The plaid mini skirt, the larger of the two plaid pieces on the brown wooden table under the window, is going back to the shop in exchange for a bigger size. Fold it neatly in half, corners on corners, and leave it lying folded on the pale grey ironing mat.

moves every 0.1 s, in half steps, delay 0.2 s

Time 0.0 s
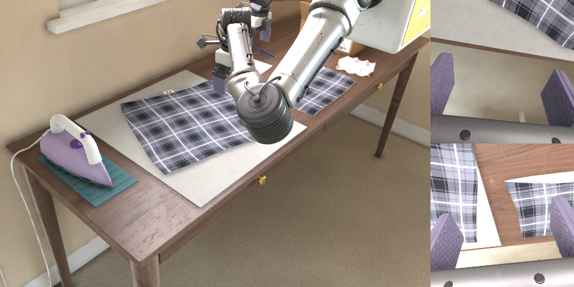C537 R540663617500600500566500575094e609622661 L515651519500600500566500575094e529623440

hold
R500504500 L500504500
R500518500e500518500 L500518500e500518500
R500534500e500536500 L500534500e500536500
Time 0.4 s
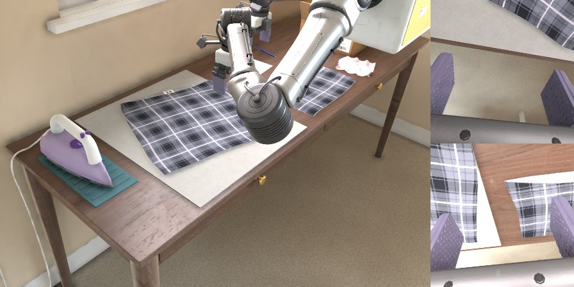C537 R540663617500600500566500575094e609622661 L515651519500600500566500575094e529623440

R502546500e500546500 L502546500e502544500
R500550500e502544500 L500550500e504544499
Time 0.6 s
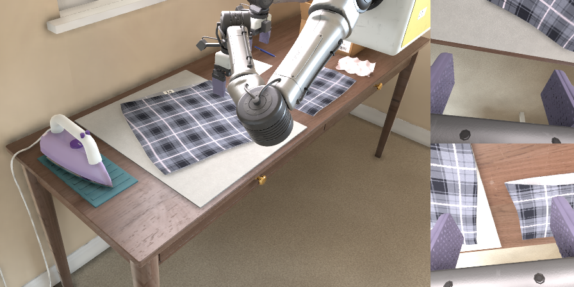C537 R540667617500600500566500575094e609626661 L515655519500600500566500575094e530627440

R500548500e502544500 L500548500e504542499
R500540500e500540500 L500540500e500540500
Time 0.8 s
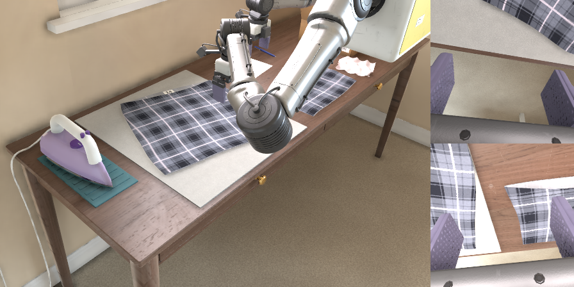C537 R540672617500600500566500575094e609631661 L515660519500600500566500575094e530632440

R500540500e500540500 L500540500e500540500
R500540500e500540500 L500540500e500540500
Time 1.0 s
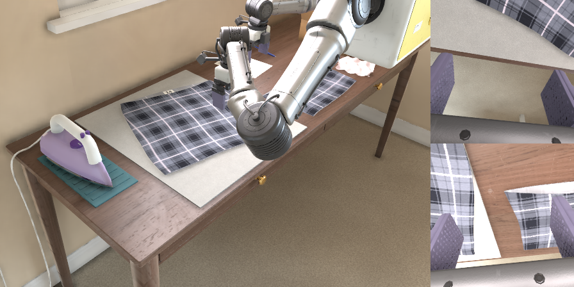C537 R541677617500600500566500575094e609635661 L515665519500600500566500575094e530636440

R500538500e500540500 L500538500e498538500
R500528500e498534502 L500528500e494536501
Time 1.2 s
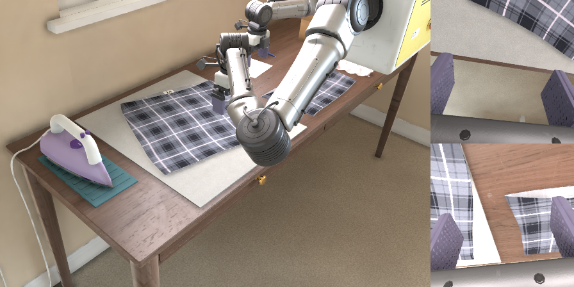C537 R540681617500600500566500575094e609640661 L515670519500600500566500575094e530641440

Re496520503 Le494524501
hold
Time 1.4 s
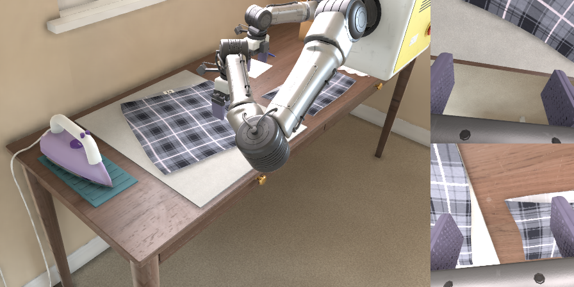C537 R541685617500600500566500575094e609644661 L515673519500600500566500575094e530645440

hold
L500502500
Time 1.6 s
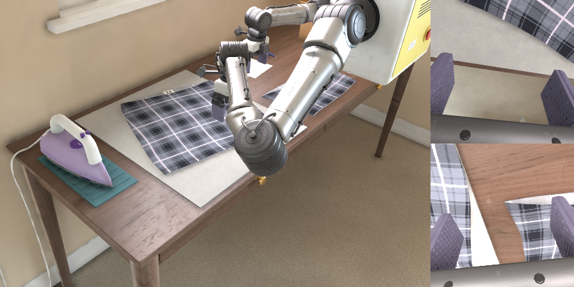C537 R540685617500600500566500575094e609644661 L515673519500600500566500575094e529646440

hold
R500502500
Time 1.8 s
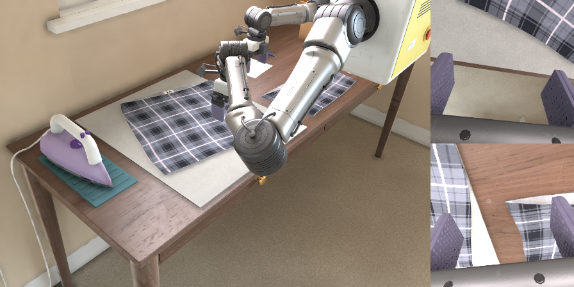C537 R540685617500600500566500575094e609644661 L515673519500600500566500575094e529646440

B500500504
B501500511
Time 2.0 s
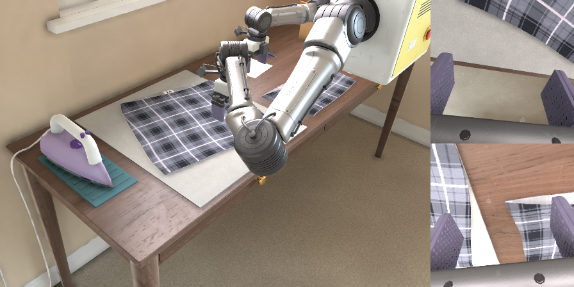C537 R540685617500600500566500575094e609644661 L515673519500600500566500575094e529646440

B503500520
B504500529
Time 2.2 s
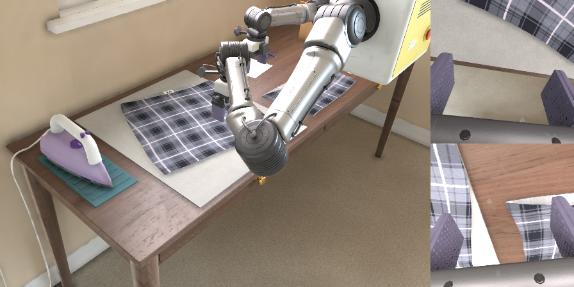C537 R539685616500600500565500576094e607644661 L516673517500600500565500576094e531646439

B504500538
B505500545
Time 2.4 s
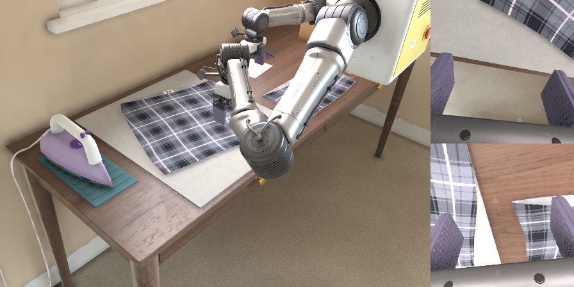C537 R536685613500600500562500579094e602644661 L516673513500600500562500579094e534646436

B506499552
B507499559
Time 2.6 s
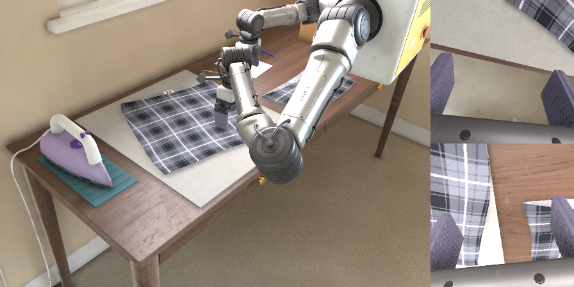C537 R530685607500600500557500583094e593644660 L517673507500600500556500583094e541646431

B508499565
B509498569
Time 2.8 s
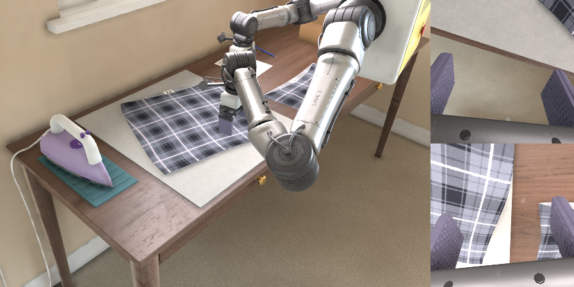C537 R524685600500600500549500587094e582644658 L520673499500600500549500587094e550646425

B510497574
B510496577
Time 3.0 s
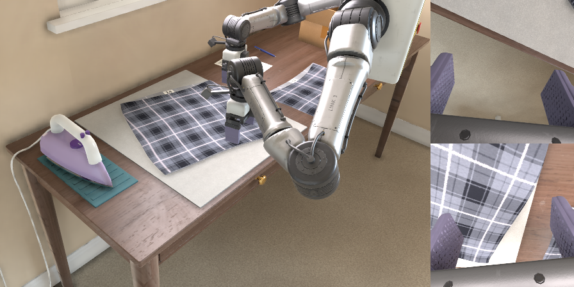C537 R517685591500600500540500592094e569644654 L524673489500600500540500592094e562646419

B510496580
B510496582
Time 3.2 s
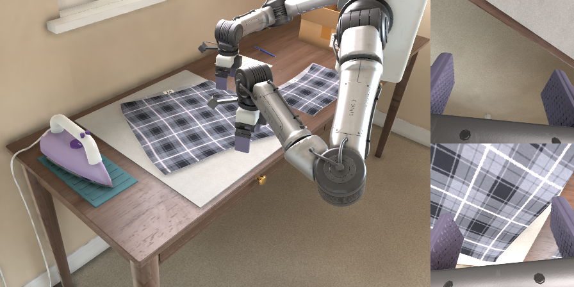C537 R511685580500600500529500596094e555644649 L530673480500600500529500596094e575646415

B510495582
B509494582
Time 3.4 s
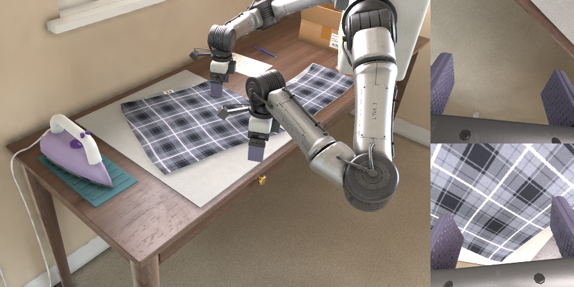C537 R506685568500600500517500599094e541644642 L537673471500600500517500599094e590646412

B508493580
B508493578
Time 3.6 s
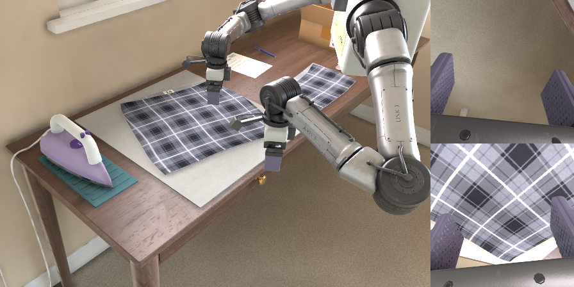C537 R503685556500600500504500600094e528644633 L545673463500600500504500600094e606646412

B508494575
B506494571
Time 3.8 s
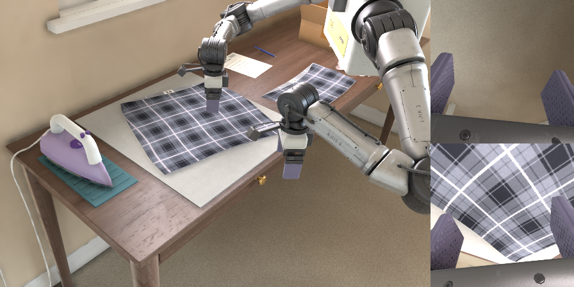C537 R502685544500600500492500600094e518644624 L555673458500600500492500600094e621646413

B505494566
B505494560
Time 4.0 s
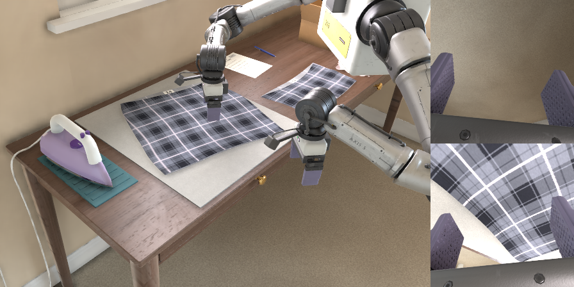C537 R501685533500600500481500598094e509644614 L564673453500600500481500598094e635646416

B504494553
B503495546
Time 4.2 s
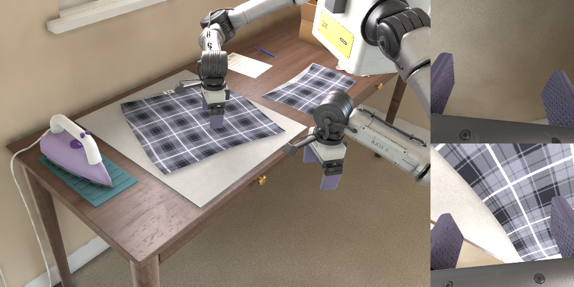C537 R503685524500600500472500596094e502644605 L573673450500600500472500596094e646646420

B502496538
B501497531
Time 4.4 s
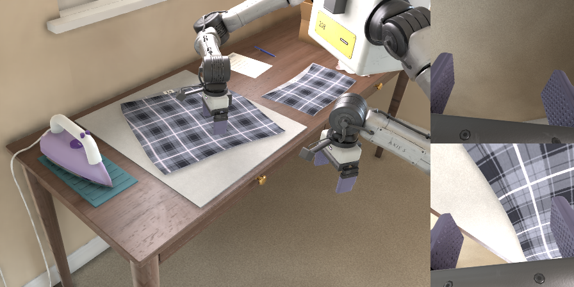C537 R504685517500600500465500594094e498644598 L579673448500600500465500594094e655646424

B501498522
B501499513
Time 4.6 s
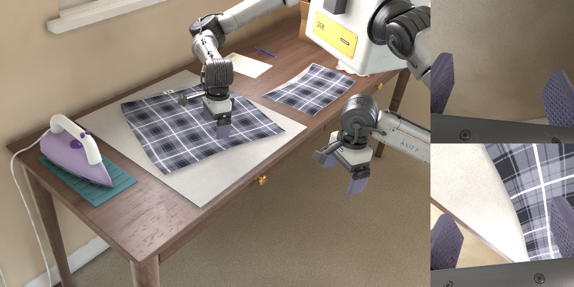C537 R506685513500600500461500592094e496644594 L584673448500600500461500592094e661646427

hold
hold
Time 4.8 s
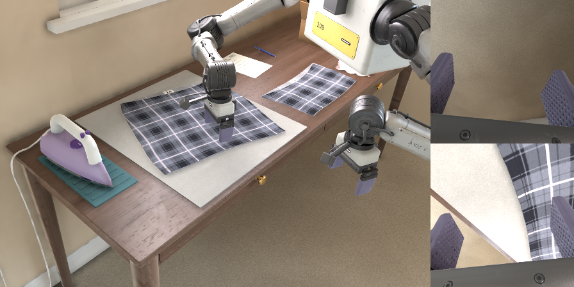C537 R507685510500600500459500591094e495644591 L586673447500600500459500591094e664646428

hold
hold
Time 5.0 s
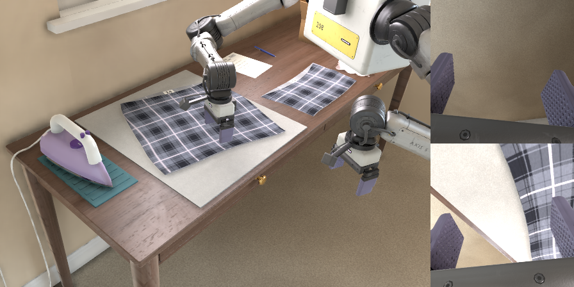C537 R507685510500600500459500591094e495644591 L586673447500600500459500591094e664646428

hold
R500502512500504500500 L489504510500504500500e488488486
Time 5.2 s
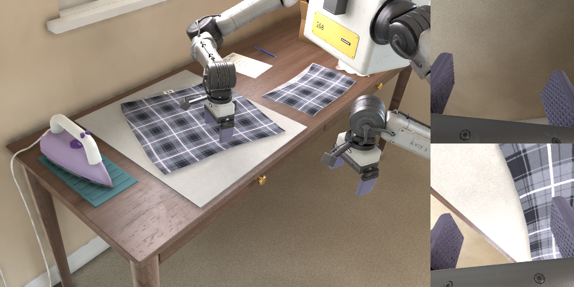C537 R507685511500600500459500591094e495644591 L586673447500600500459500591094e664646428

R499506531500508500491 L476510524500510500491e469484473
R496512560500516502500 L454520542502520502500e440516482
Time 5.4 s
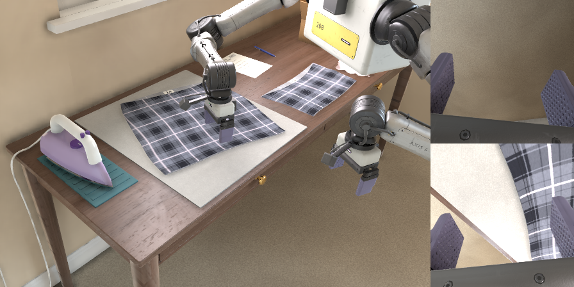C537 R507685511500600500460500592094e495645592 L586674448500600500460500592094e663645427

R494518584502522502485 L437530561502528502485e415540490
R494520596505526503500 L429532575503532504500e401538490
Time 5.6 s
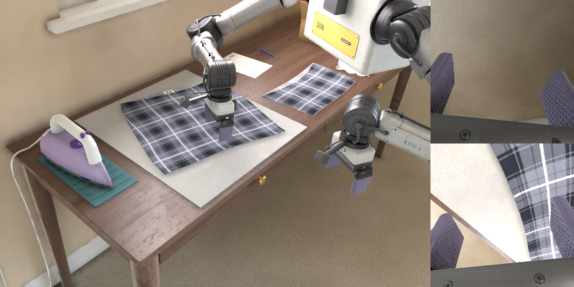C537 R507686517499600500465500594094e494646598 L581676452500600501466499594094e657646425

R494520596503526504479 L431530574505532503478e401530492
R495520592503526504500 L438530569505532503500e407528499
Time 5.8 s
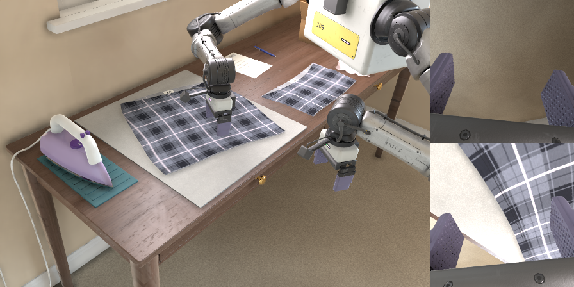C537 R506689528498600502474498597085e495647607 L573679460499600501478498597086e646650424

R495518594505526505490 L443530572505532503489e413536514
R496518596505526505500 L446530576505532505500e418534520
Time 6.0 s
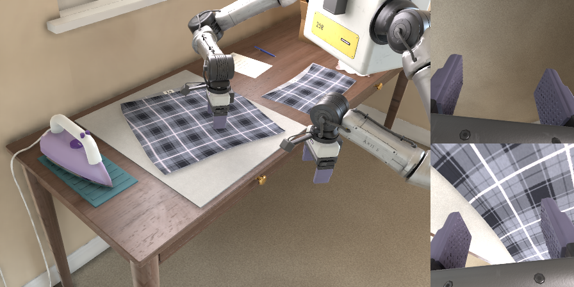C537 R505691538497600502484497599073e496648618 L566682467498600503490497599072e635653423

R494518596503526508494 L450530579505532505493e425534525
R495518594503526508500 L458528578505532505500
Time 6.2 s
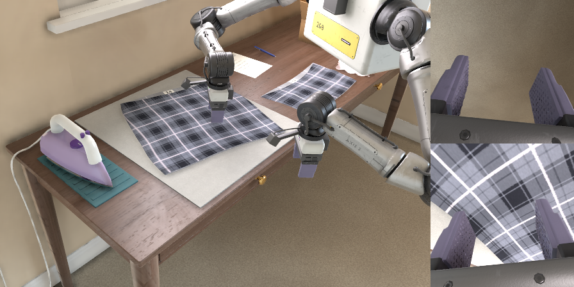C537 R505693548495600504494495600066e498647627 L560686476497600505502495600066e626657426

R495518594503526506494 L464526579505532507494
R495516594503526506500 L473526580505532507500
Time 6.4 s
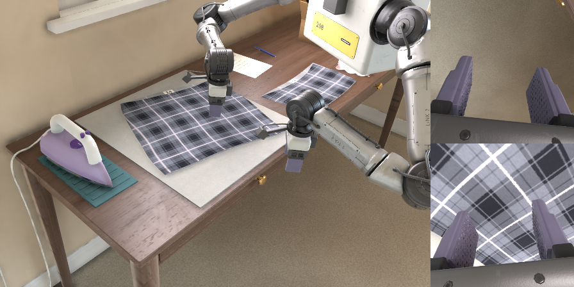C537 R504695558493600506504494600059e500646637 L556689484496600507514494599059e618662429

R495516594503526506493 L479524581503530506493
R495516592501526506500 L485524584501530506500
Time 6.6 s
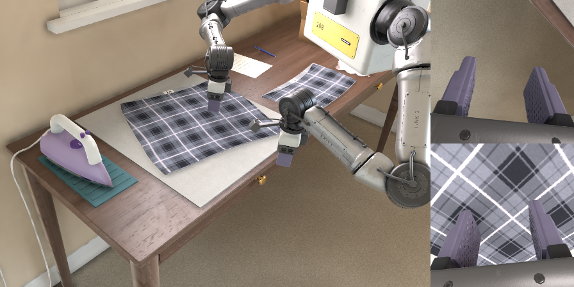C537 R504696569491599508514493599053e504644647 L552692493494599510526492596053e613666434

R495514594501526504500 L490524585501532506500
R495514594499524504500 L498522585501532504500
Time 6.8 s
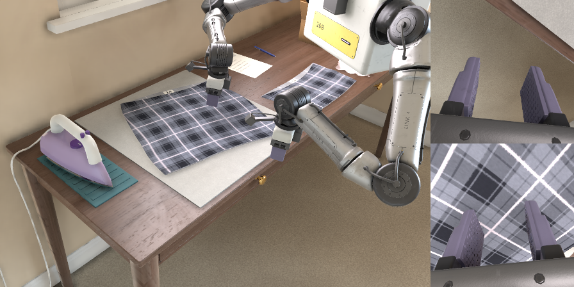C537 R503698579490599509524493597046e508641656 L551694502493599510537493593046e608670439

R495514594496524503500e539446577 L504520586498532502500
R495512594496526501500e540440572 L512520587496532503500
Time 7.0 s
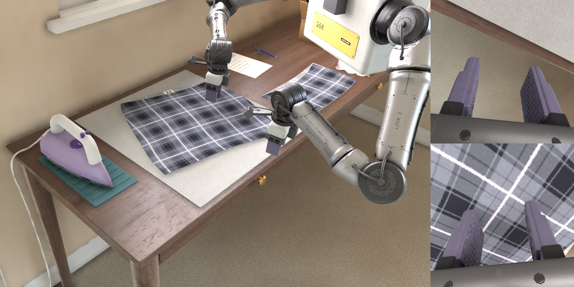C537 R502700589489599510533494594046e512637664 L550697511493599512548493587046e603673445

R495510594494526499500e543436566 L517520590494530501500
R497512592493526497500 L523518589492530499500
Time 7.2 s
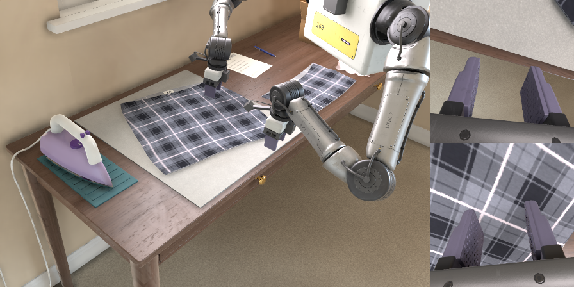C537 R502701599490599509542496591046e517630672 L551699521493599511559495581046e599676451

R497512592493526495500 L525516589491532497500
R496508586491524493500 L526512585491530497500e441504558
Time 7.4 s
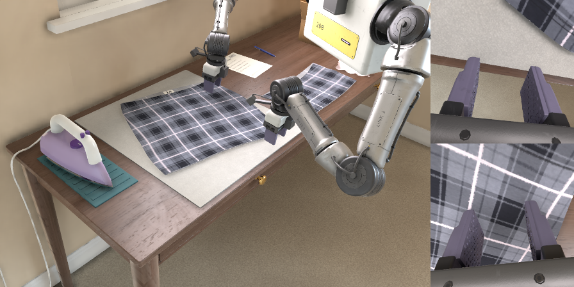C537 R502702609492599508550498586046e521623679 L554701531495599508567497574046e594678458

R497506578491522493500 L527510577491526495500e425486549
R498504563493518493500 L522508561491522495500e430480540
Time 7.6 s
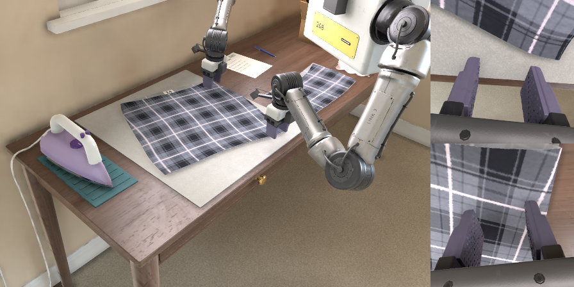C537 R501703619495600505558499581046e526616684 L557703540496600506576499565046e588679465

R500502547493514493500 L518504548493518495500e443482536
R499502531495510495500 L513502532495512497500e460486525
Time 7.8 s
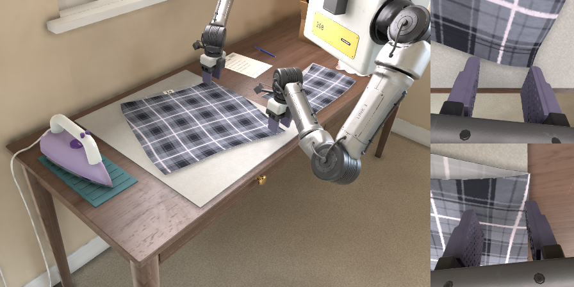C537 R501704626497600502564500577046e529611687 L559704547498600502581500559046e580677469

R499502518 L509502519498506498500e474488514
R499502508500502500500 Le487492504
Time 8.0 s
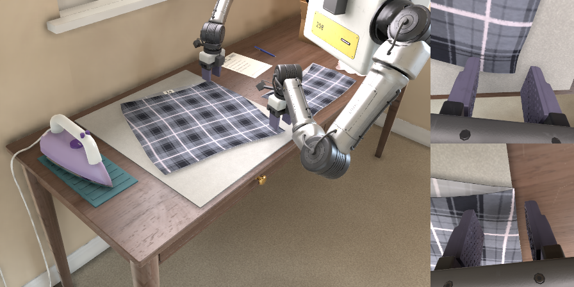C537 R501704630499600500567500574046e530608688 L561704551499600500584500555046e575675473

hold
R502500500 L500500500
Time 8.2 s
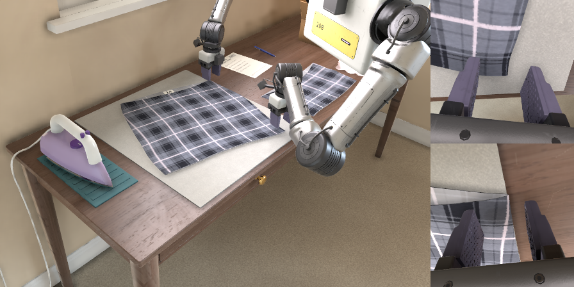C537 R501704631500600500568500574046e531607688 L561704552500600500584501554046e574674473

hold
R500502500 L500502500
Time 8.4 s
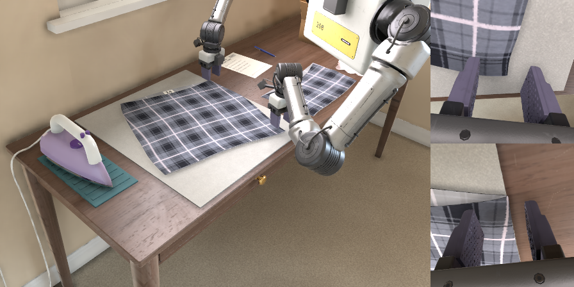C537 R501704631499600500568500573046e531607688 L561704552500600500584500554046e574674473

R501512496 L502512500500502500500
R505522491500502498500 L502522498
R505524491 L502524498
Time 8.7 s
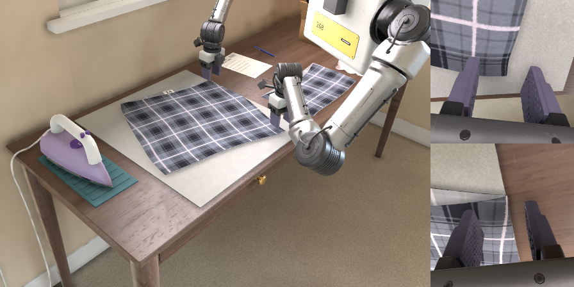C537 R501704631499600500568500573046e530608688 L561704552500600500584500554046e574674473

R502522498 L500520500
R500516500 L500516500
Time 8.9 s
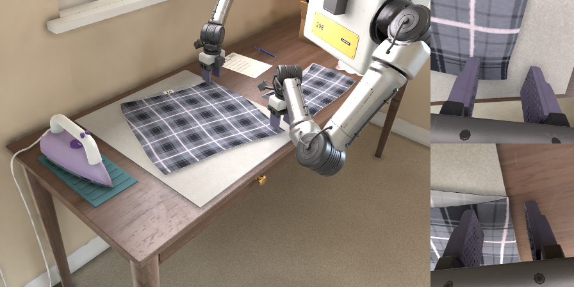C537 R502707630500600500568500573046e530610687 L561707552500600500585500553046e575675473

R500512502 L500512500
L500508500
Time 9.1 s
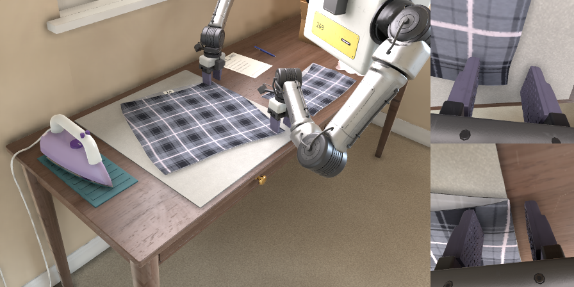C537 R502709630500600500568500573046e529612687 L561709552500600500585500553046e575675472

hold
hold
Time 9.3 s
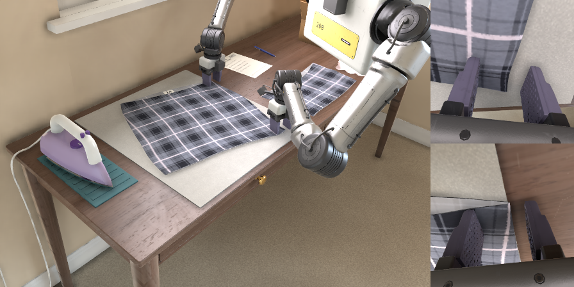C537 R502710630500600500568500573046e529612687 L561710552500600500585500553046e576675472

R498506498502500500491 L498504498500500498491
R495506495502500500481 L493504497500500498482
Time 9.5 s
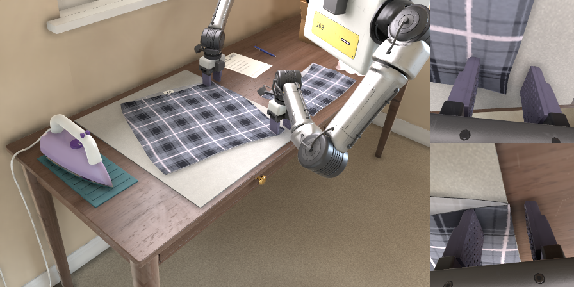C537 R502710630500600500568500573046e529612687 L561710552499600500585501553046e576675472

R493504493 L491504493
R490504491500500500473 L491504493502500500477
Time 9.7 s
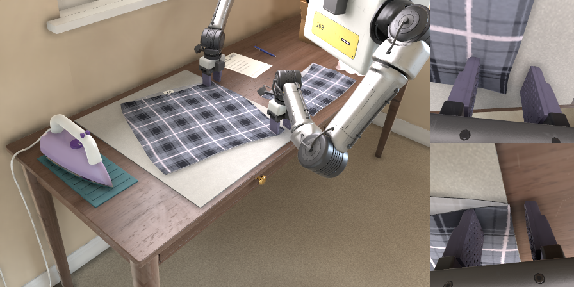C537 R501710630500600500568500573046e529612687 L561710552500600500585500553045e575675472

R493506493 L495504497
R495506497502500500490 L498504498502500498490
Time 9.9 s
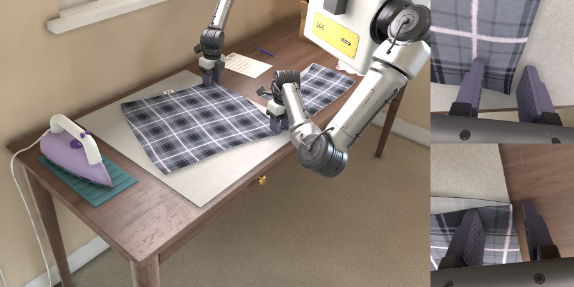C537 R500710629500600500568500573033e529613686 L560710551500600499585501553028e575675472

R497504496502500500490 L497504496500500498491
R495504497502500500491 L497504494500500500493
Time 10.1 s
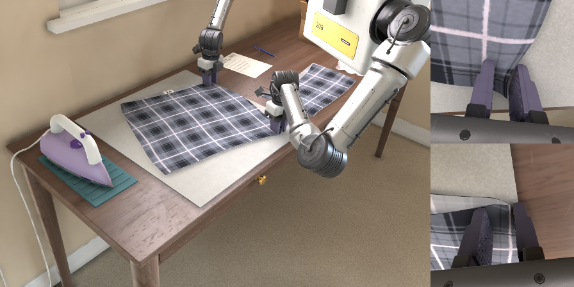C537 R499710628499600499568501573019e528614686 L559710551500600500585500553015e575674471

R493506495500500500491 L495504495500500500495
R492506491500500500491 L493504493
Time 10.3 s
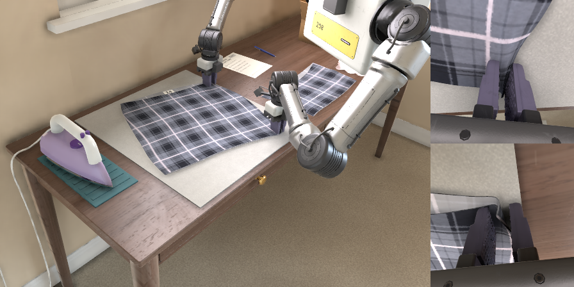C537 R499710628500600500568500573018e528614686 L558710550500600500585500553007e575674471

R495506495502502500494
R498504498500500500495
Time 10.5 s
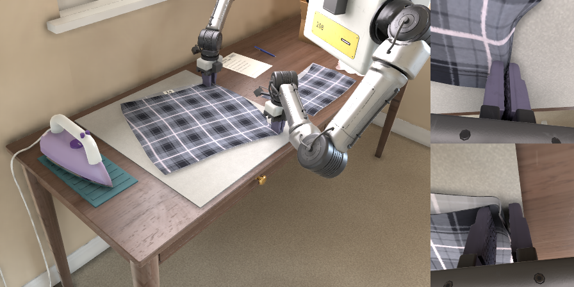C537 R498710627500600499568501573010e527615685 L558710550500600500585500553003e575674470

R498504498500500500495
R498504498500500500495
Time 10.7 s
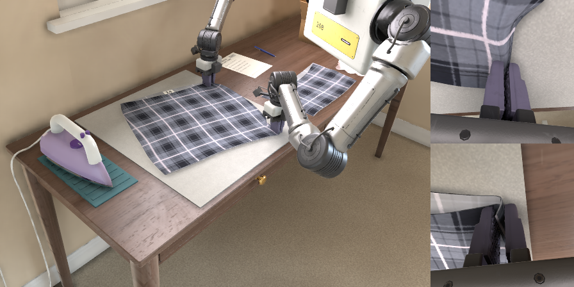C537 R498710627500600500568500573010e527615685 L558710550500600500585500553003e575674470

R495500495502500502500 L495498495500500500500
R493492493503500504500 L493490493502500502500
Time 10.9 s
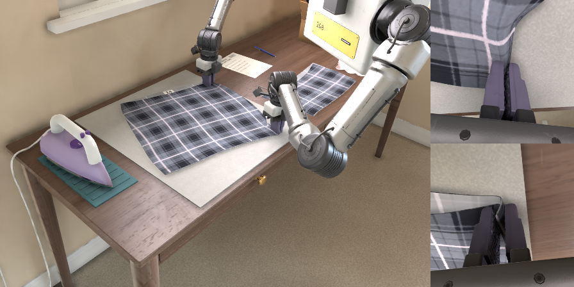C537 R498710627500600500568500573010e527615685 L558710550500600500585500553003e575674470

R486480488505500505500 L486480490507500503500
R484468487507500507500 L482468489509500505500
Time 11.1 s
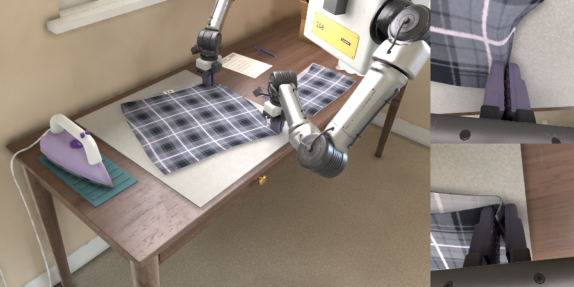C537 R498710627499600501568500573010e527615685 L557710550500600501585500553003e574673470

R481460485508500511500 L478458489509500507500
R481456483510500511500 L476456490509500507500
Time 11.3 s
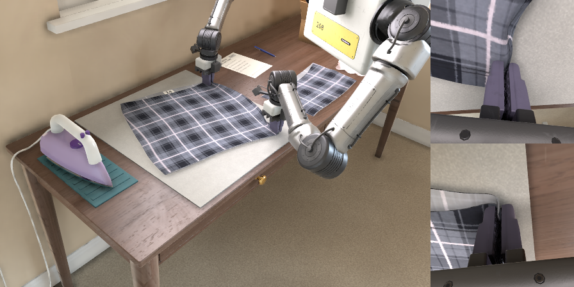C537 R496707625497600503568500573003e527615685 L556707549498600503585499553003e574672467

R481464485508500509500 L478466489509500507500
R486476488505500505500 L484478490507500505500
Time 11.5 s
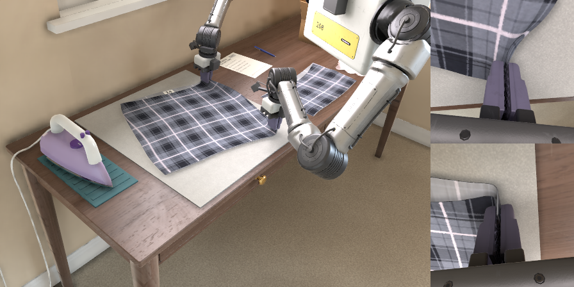C537 R495702624493600506568500573003e526614685 L553702547496600507585500553003e573671465

R495488493 L493488495
hold
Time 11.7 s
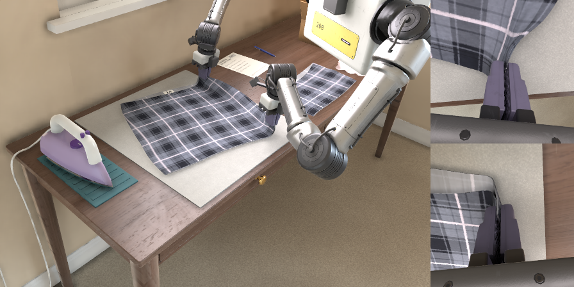C537 R493699622490599509568500573003e526615684 L551699546494599510585500553003e573670463

hold
hold
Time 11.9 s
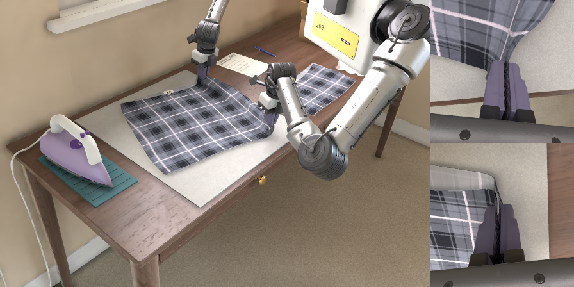C537 R492698621490599509568500573003e525615684 L550698546493599511585500553003e573669463

hold
hold
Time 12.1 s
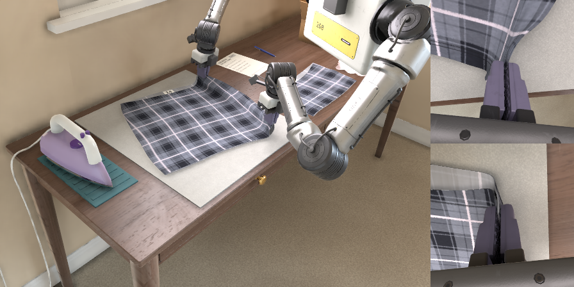C537 R492698621490599509568500573003e525615684 L550698546493599511585500553003e573669463

R498500502
hold
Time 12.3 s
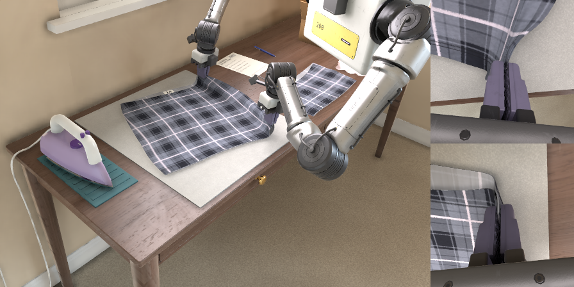C537 R492698621490599509568500573003e525615684 L550698546493599511585500553003e573669463

R500500500
hold
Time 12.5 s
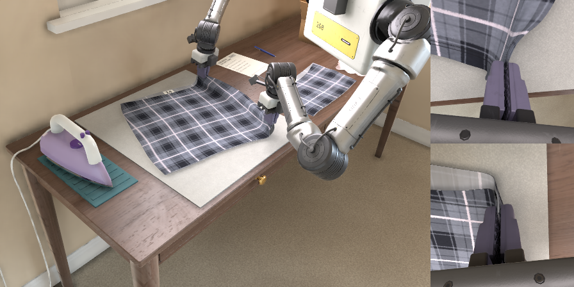C537 R492698622490599509568500573003e525615684 L550698546493599511585500553003e573669463

hold
hold
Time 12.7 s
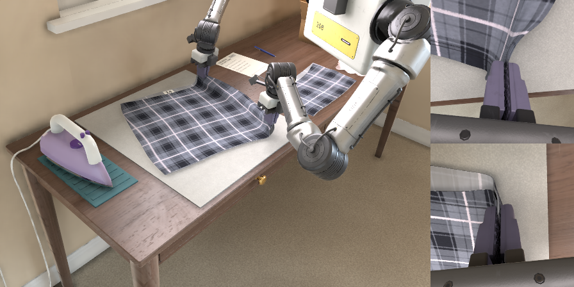C537 R492698621490599509568500573003e525615684 L550698546493599511585500553003e573669463

hold
hold
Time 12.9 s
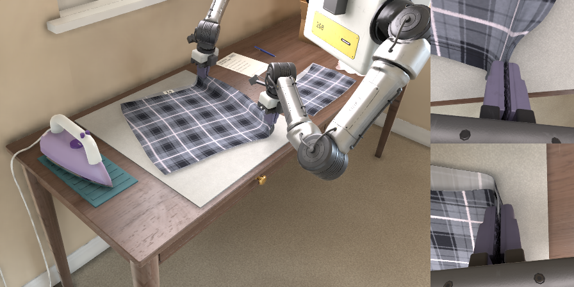C537 R492698621490599509568500573003e525615684 L550698546493599511585500553003e573669463

hold
R491492495502502502500 L489490494
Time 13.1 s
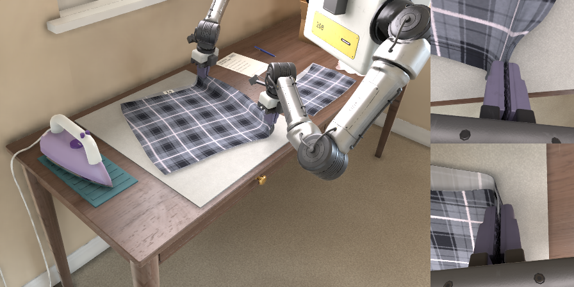C537 R492698621490599509568500573003e525615684 L550698546493599511585500553003e573669463

R480482489502504502500 L477480486502500502500
R460466478505510503500 L453466471504500501500
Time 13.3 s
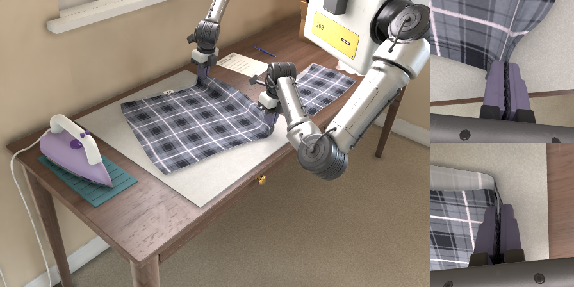C537 R492698621490599510568500573003e525615684 L550698546493599511585500553003e572669463

R444456469507514503500 L434456458505500503500
R433458462507514503500 L421458450505500505500
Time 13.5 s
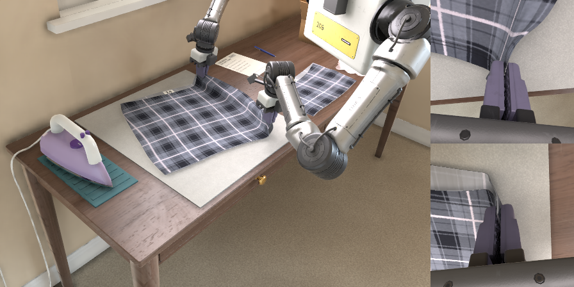C537 R489695620489599511570500571003e523616682 L547695544493599512585500553003e571666460

R428466459507516505500e454526457 L418466447507500505500
R428476459507516505500e451528449 L416476447507500503500
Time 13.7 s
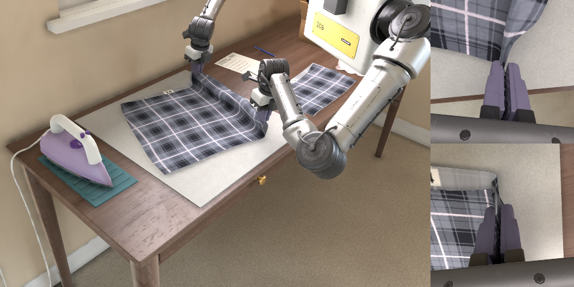C537 R483690616489598514574499567003e520619679 L539690539491599514585500553003e569662456

R426484458507514505500 L414486445505500503500
R424494458505514503500 L414496445505500503500
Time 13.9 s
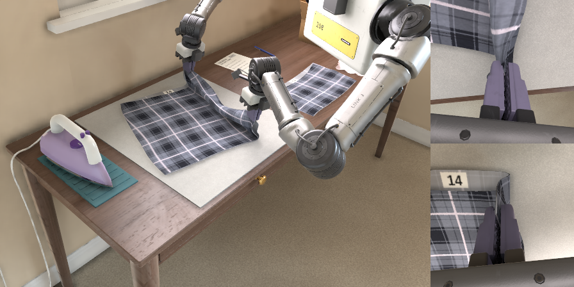C537 R475687612488598517578499563003e514622673 L530687533490598516585500553003e568658452

R424502456503516504500 L416502443
R426512456500516502500 L416510445
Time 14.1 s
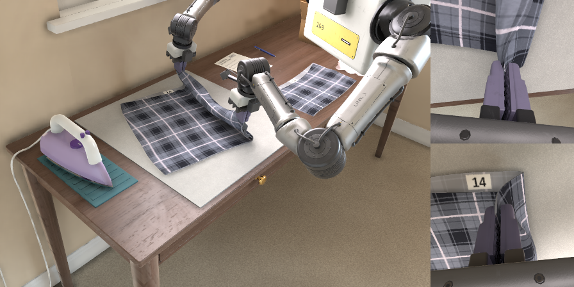C537 R467686607488597520581498558003e509626667 L521686527489598518585500553003e567655450

R426518458500516502500 L416516445
R428524459500514502500 L416524445
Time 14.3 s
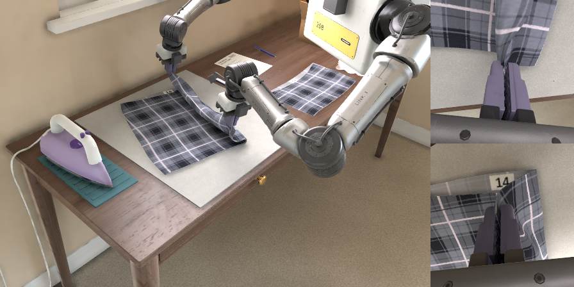C537 R459686602489597521585498553003e505630660 L511686521489598519585500553003e566653448

R430530459500514502500 L418528447
R433536460500514502500 L420534448
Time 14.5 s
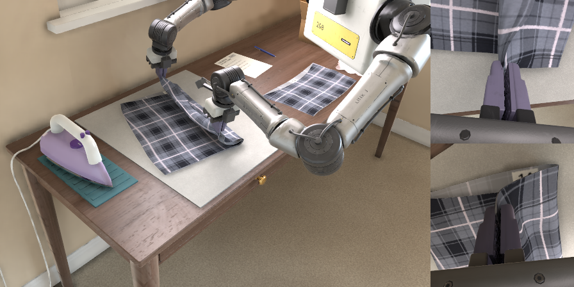C537 R451688598490597522588498548003e501633652 L502688515489598519585499553003e564651449

R433540460500516502500 L423540450
R439540463500514502500e475514421 L427542453
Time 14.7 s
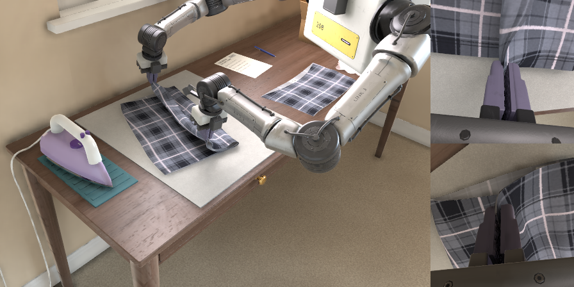C537 R443692593491597522590498543003e498636643 L493692509489597519585499553003e562650450

R446542468500512502500 L436542458
R453536475498510502500 L448538466
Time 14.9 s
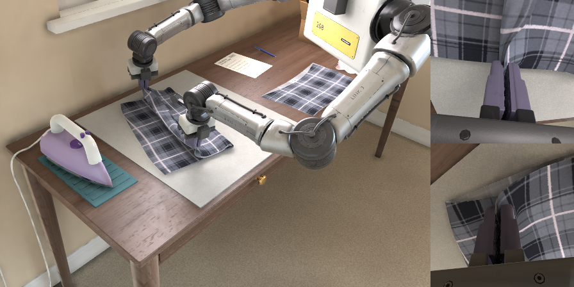C537 R436696589492597523593498538003e495638634 L485696504489597519585499553003e559649453

R464532480498508502500 L459534472
R473524486500506502500 L470526481
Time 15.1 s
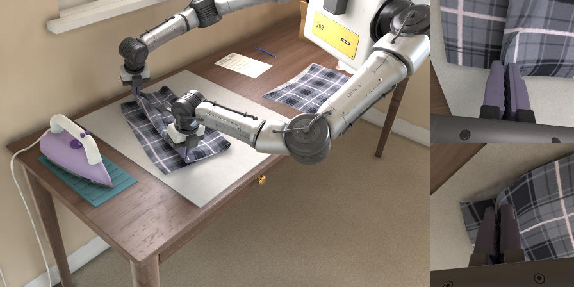C537 R430701586493597523594499533003e493639626 L478700499489597519585499553003e557649456

R482518491500504502500 L480518489
R491510495 L489510494
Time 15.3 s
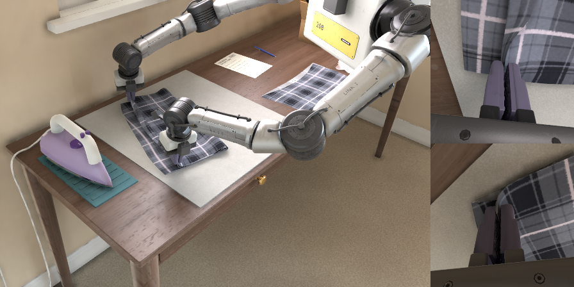C537 R427704584493597523595499531003e492640621 L474704497489597519585499553003e555648459

R498504498500502502500
hold
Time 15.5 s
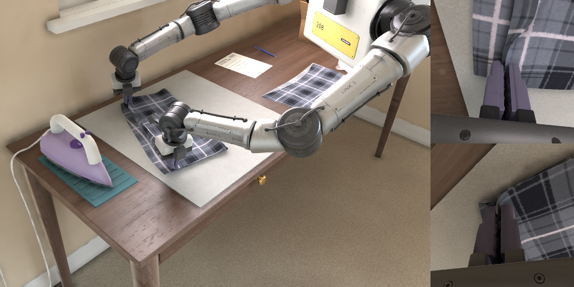C537 R425705583493597523596500529004e492640619 L472705495489597519585500553003e554648460

hold
hold
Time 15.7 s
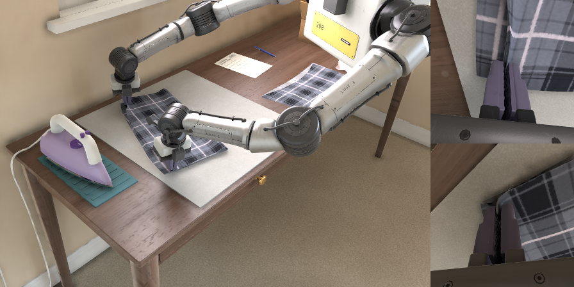C537 R425706583493597523596500529004e492640619 L472706496488597519585500553003e554648460

R496500499500500500528 L495500497500500500529
R493500497 L493500495
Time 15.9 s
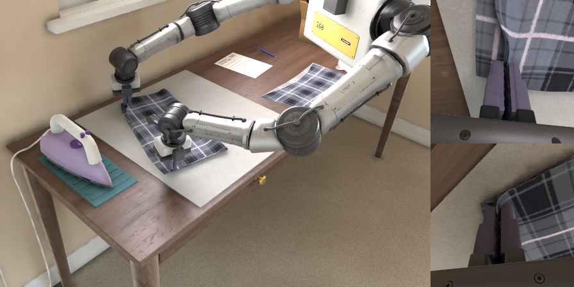C537 R425706583493597523596500529004e492640619 L472706495488597519585500553003e554648460

R491500495 L491498495
R489500498 L491498493
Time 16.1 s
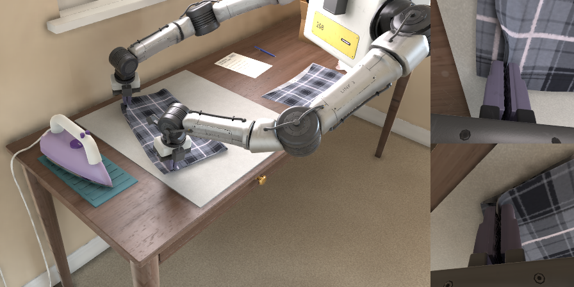C537 R425706582493597523596500529004e492640618 L472706495488597519585500553003e553648461

R483496497 L487498492
R477492494 L480494489
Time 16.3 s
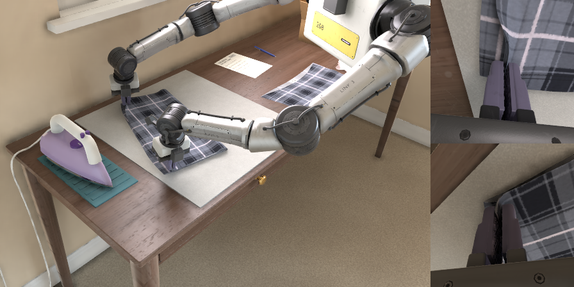C537 R424706582493597523596500529014e492640617 L471705495488597519585500553011e553647461

R470482489 L475484486
R470472489500500500538 L472470480500500500538
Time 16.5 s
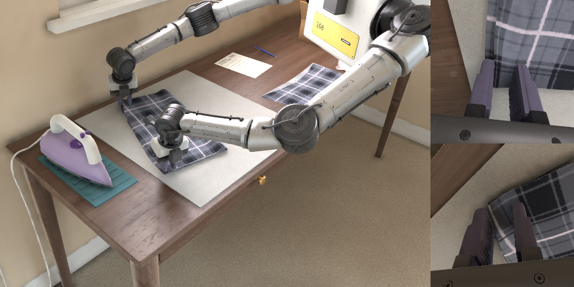C537 R422705582493597523596500529032e491639613 L469705494488597519585500553029e551646463

R475454484498500500500 L480452477
R486438476 L492438475498500500500
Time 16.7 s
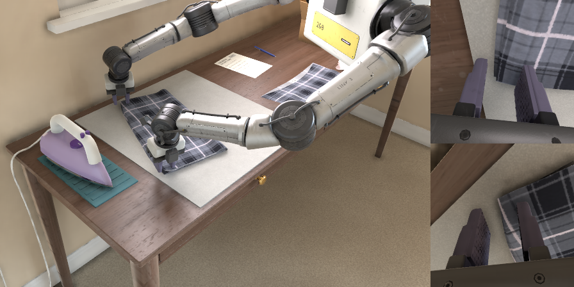C537 R419703581493597523596500529036e490637609 L466703492488597519585500553036e549644464

R502424461496500499500 L512428464496500499500e508466450
R518422448493500497500 L531424452493500495500
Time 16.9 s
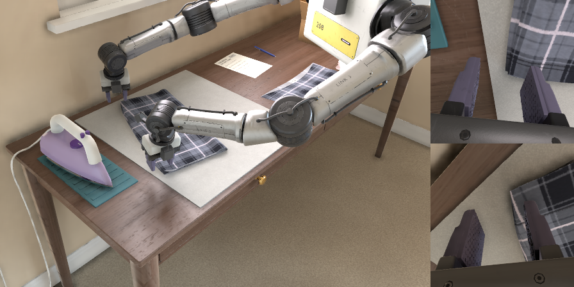C537 R416697579493597523596500529054e488634608 L464697489488597519585500553054e549641461

R529430432489500496500e493476507 L547428442491500493500
R538440423489500496500 L556438436491500493500
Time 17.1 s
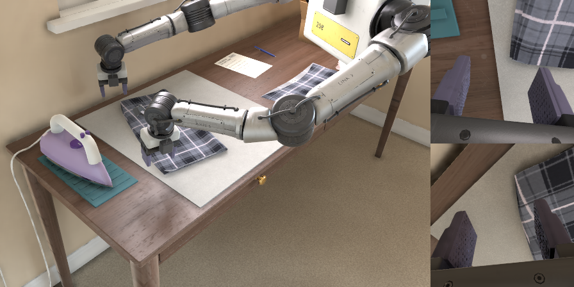C537 R417689574493598521596500529070e487631609 L466689485489598517585500553071e551637454

R537452427489500496500 L554452436493500493500
R532466434491500497500 L547466443493500495500
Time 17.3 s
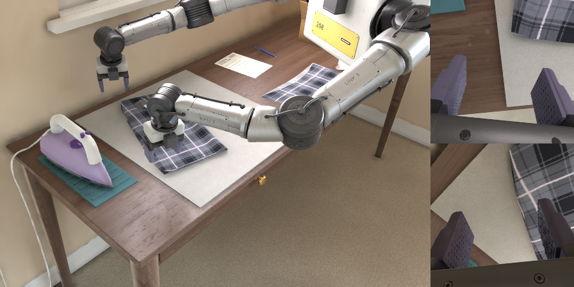C537 R420681566495598517596500529070e487629609 L472681479491599513585501553070e555635446

R520480452493500497500 L534480460495500497500
R512490472 L520490476497500496500
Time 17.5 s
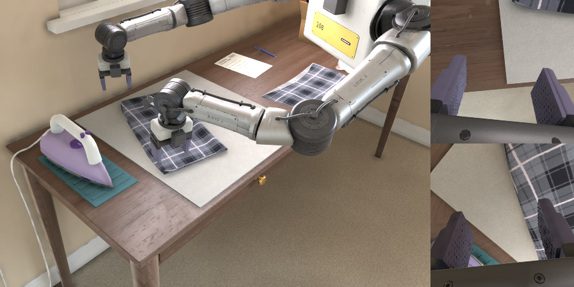C537 R424677558496599513596500529070e487629607 L477677472493599511585500553070e559633441

R504496489498500498500 L509496490
hold
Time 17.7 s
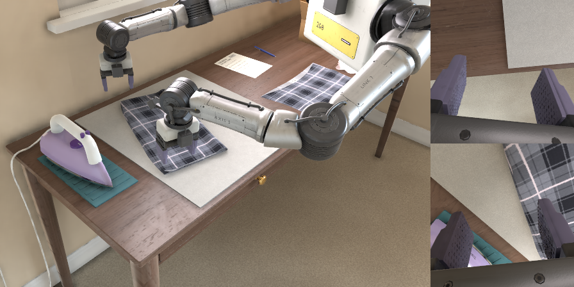C537 R426675554497599511596500529070e487629605 L481675468494599509585500553070e561633438

hold
hold
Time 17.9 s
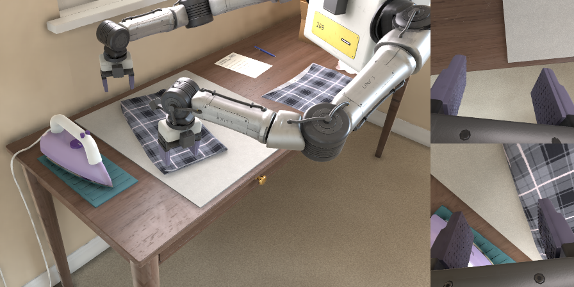C537 R427674553497599511596500529070e486629605 L481674467495599509585500553070e561633438

hold
hold
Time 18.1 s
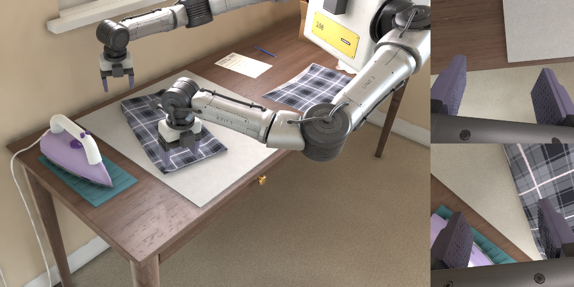C537 R427674553497599510596500529070e486629605 L481675467495599509585500553070e561633438

hold
hold
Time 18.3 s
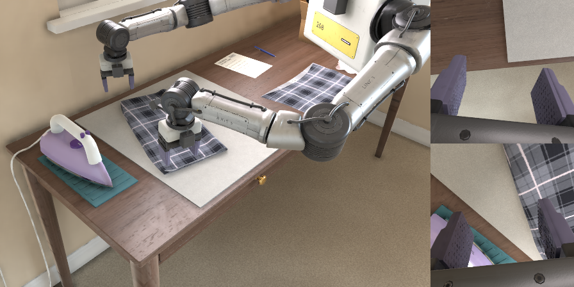C537 R427674553497599510596500529070e486629605 L481675467495599509585500553070e561633438

hold
hold
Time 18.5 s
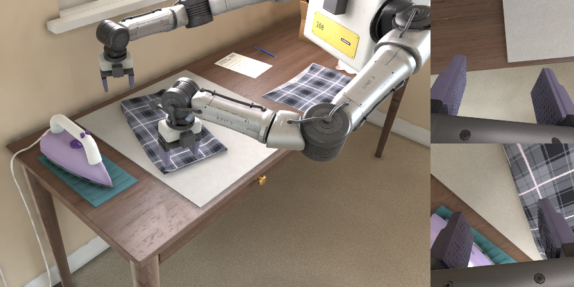C537 R427674553497599510596500529070e487629605 L481675467495599509585500553070e561633438

hold
hold
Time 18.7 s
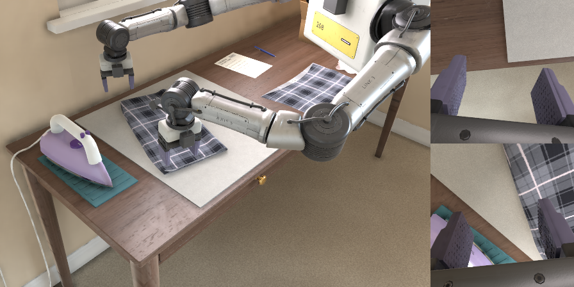C537 R427675553497599510596500529070e487629605 L481675467495599509585500553070e561633438

done
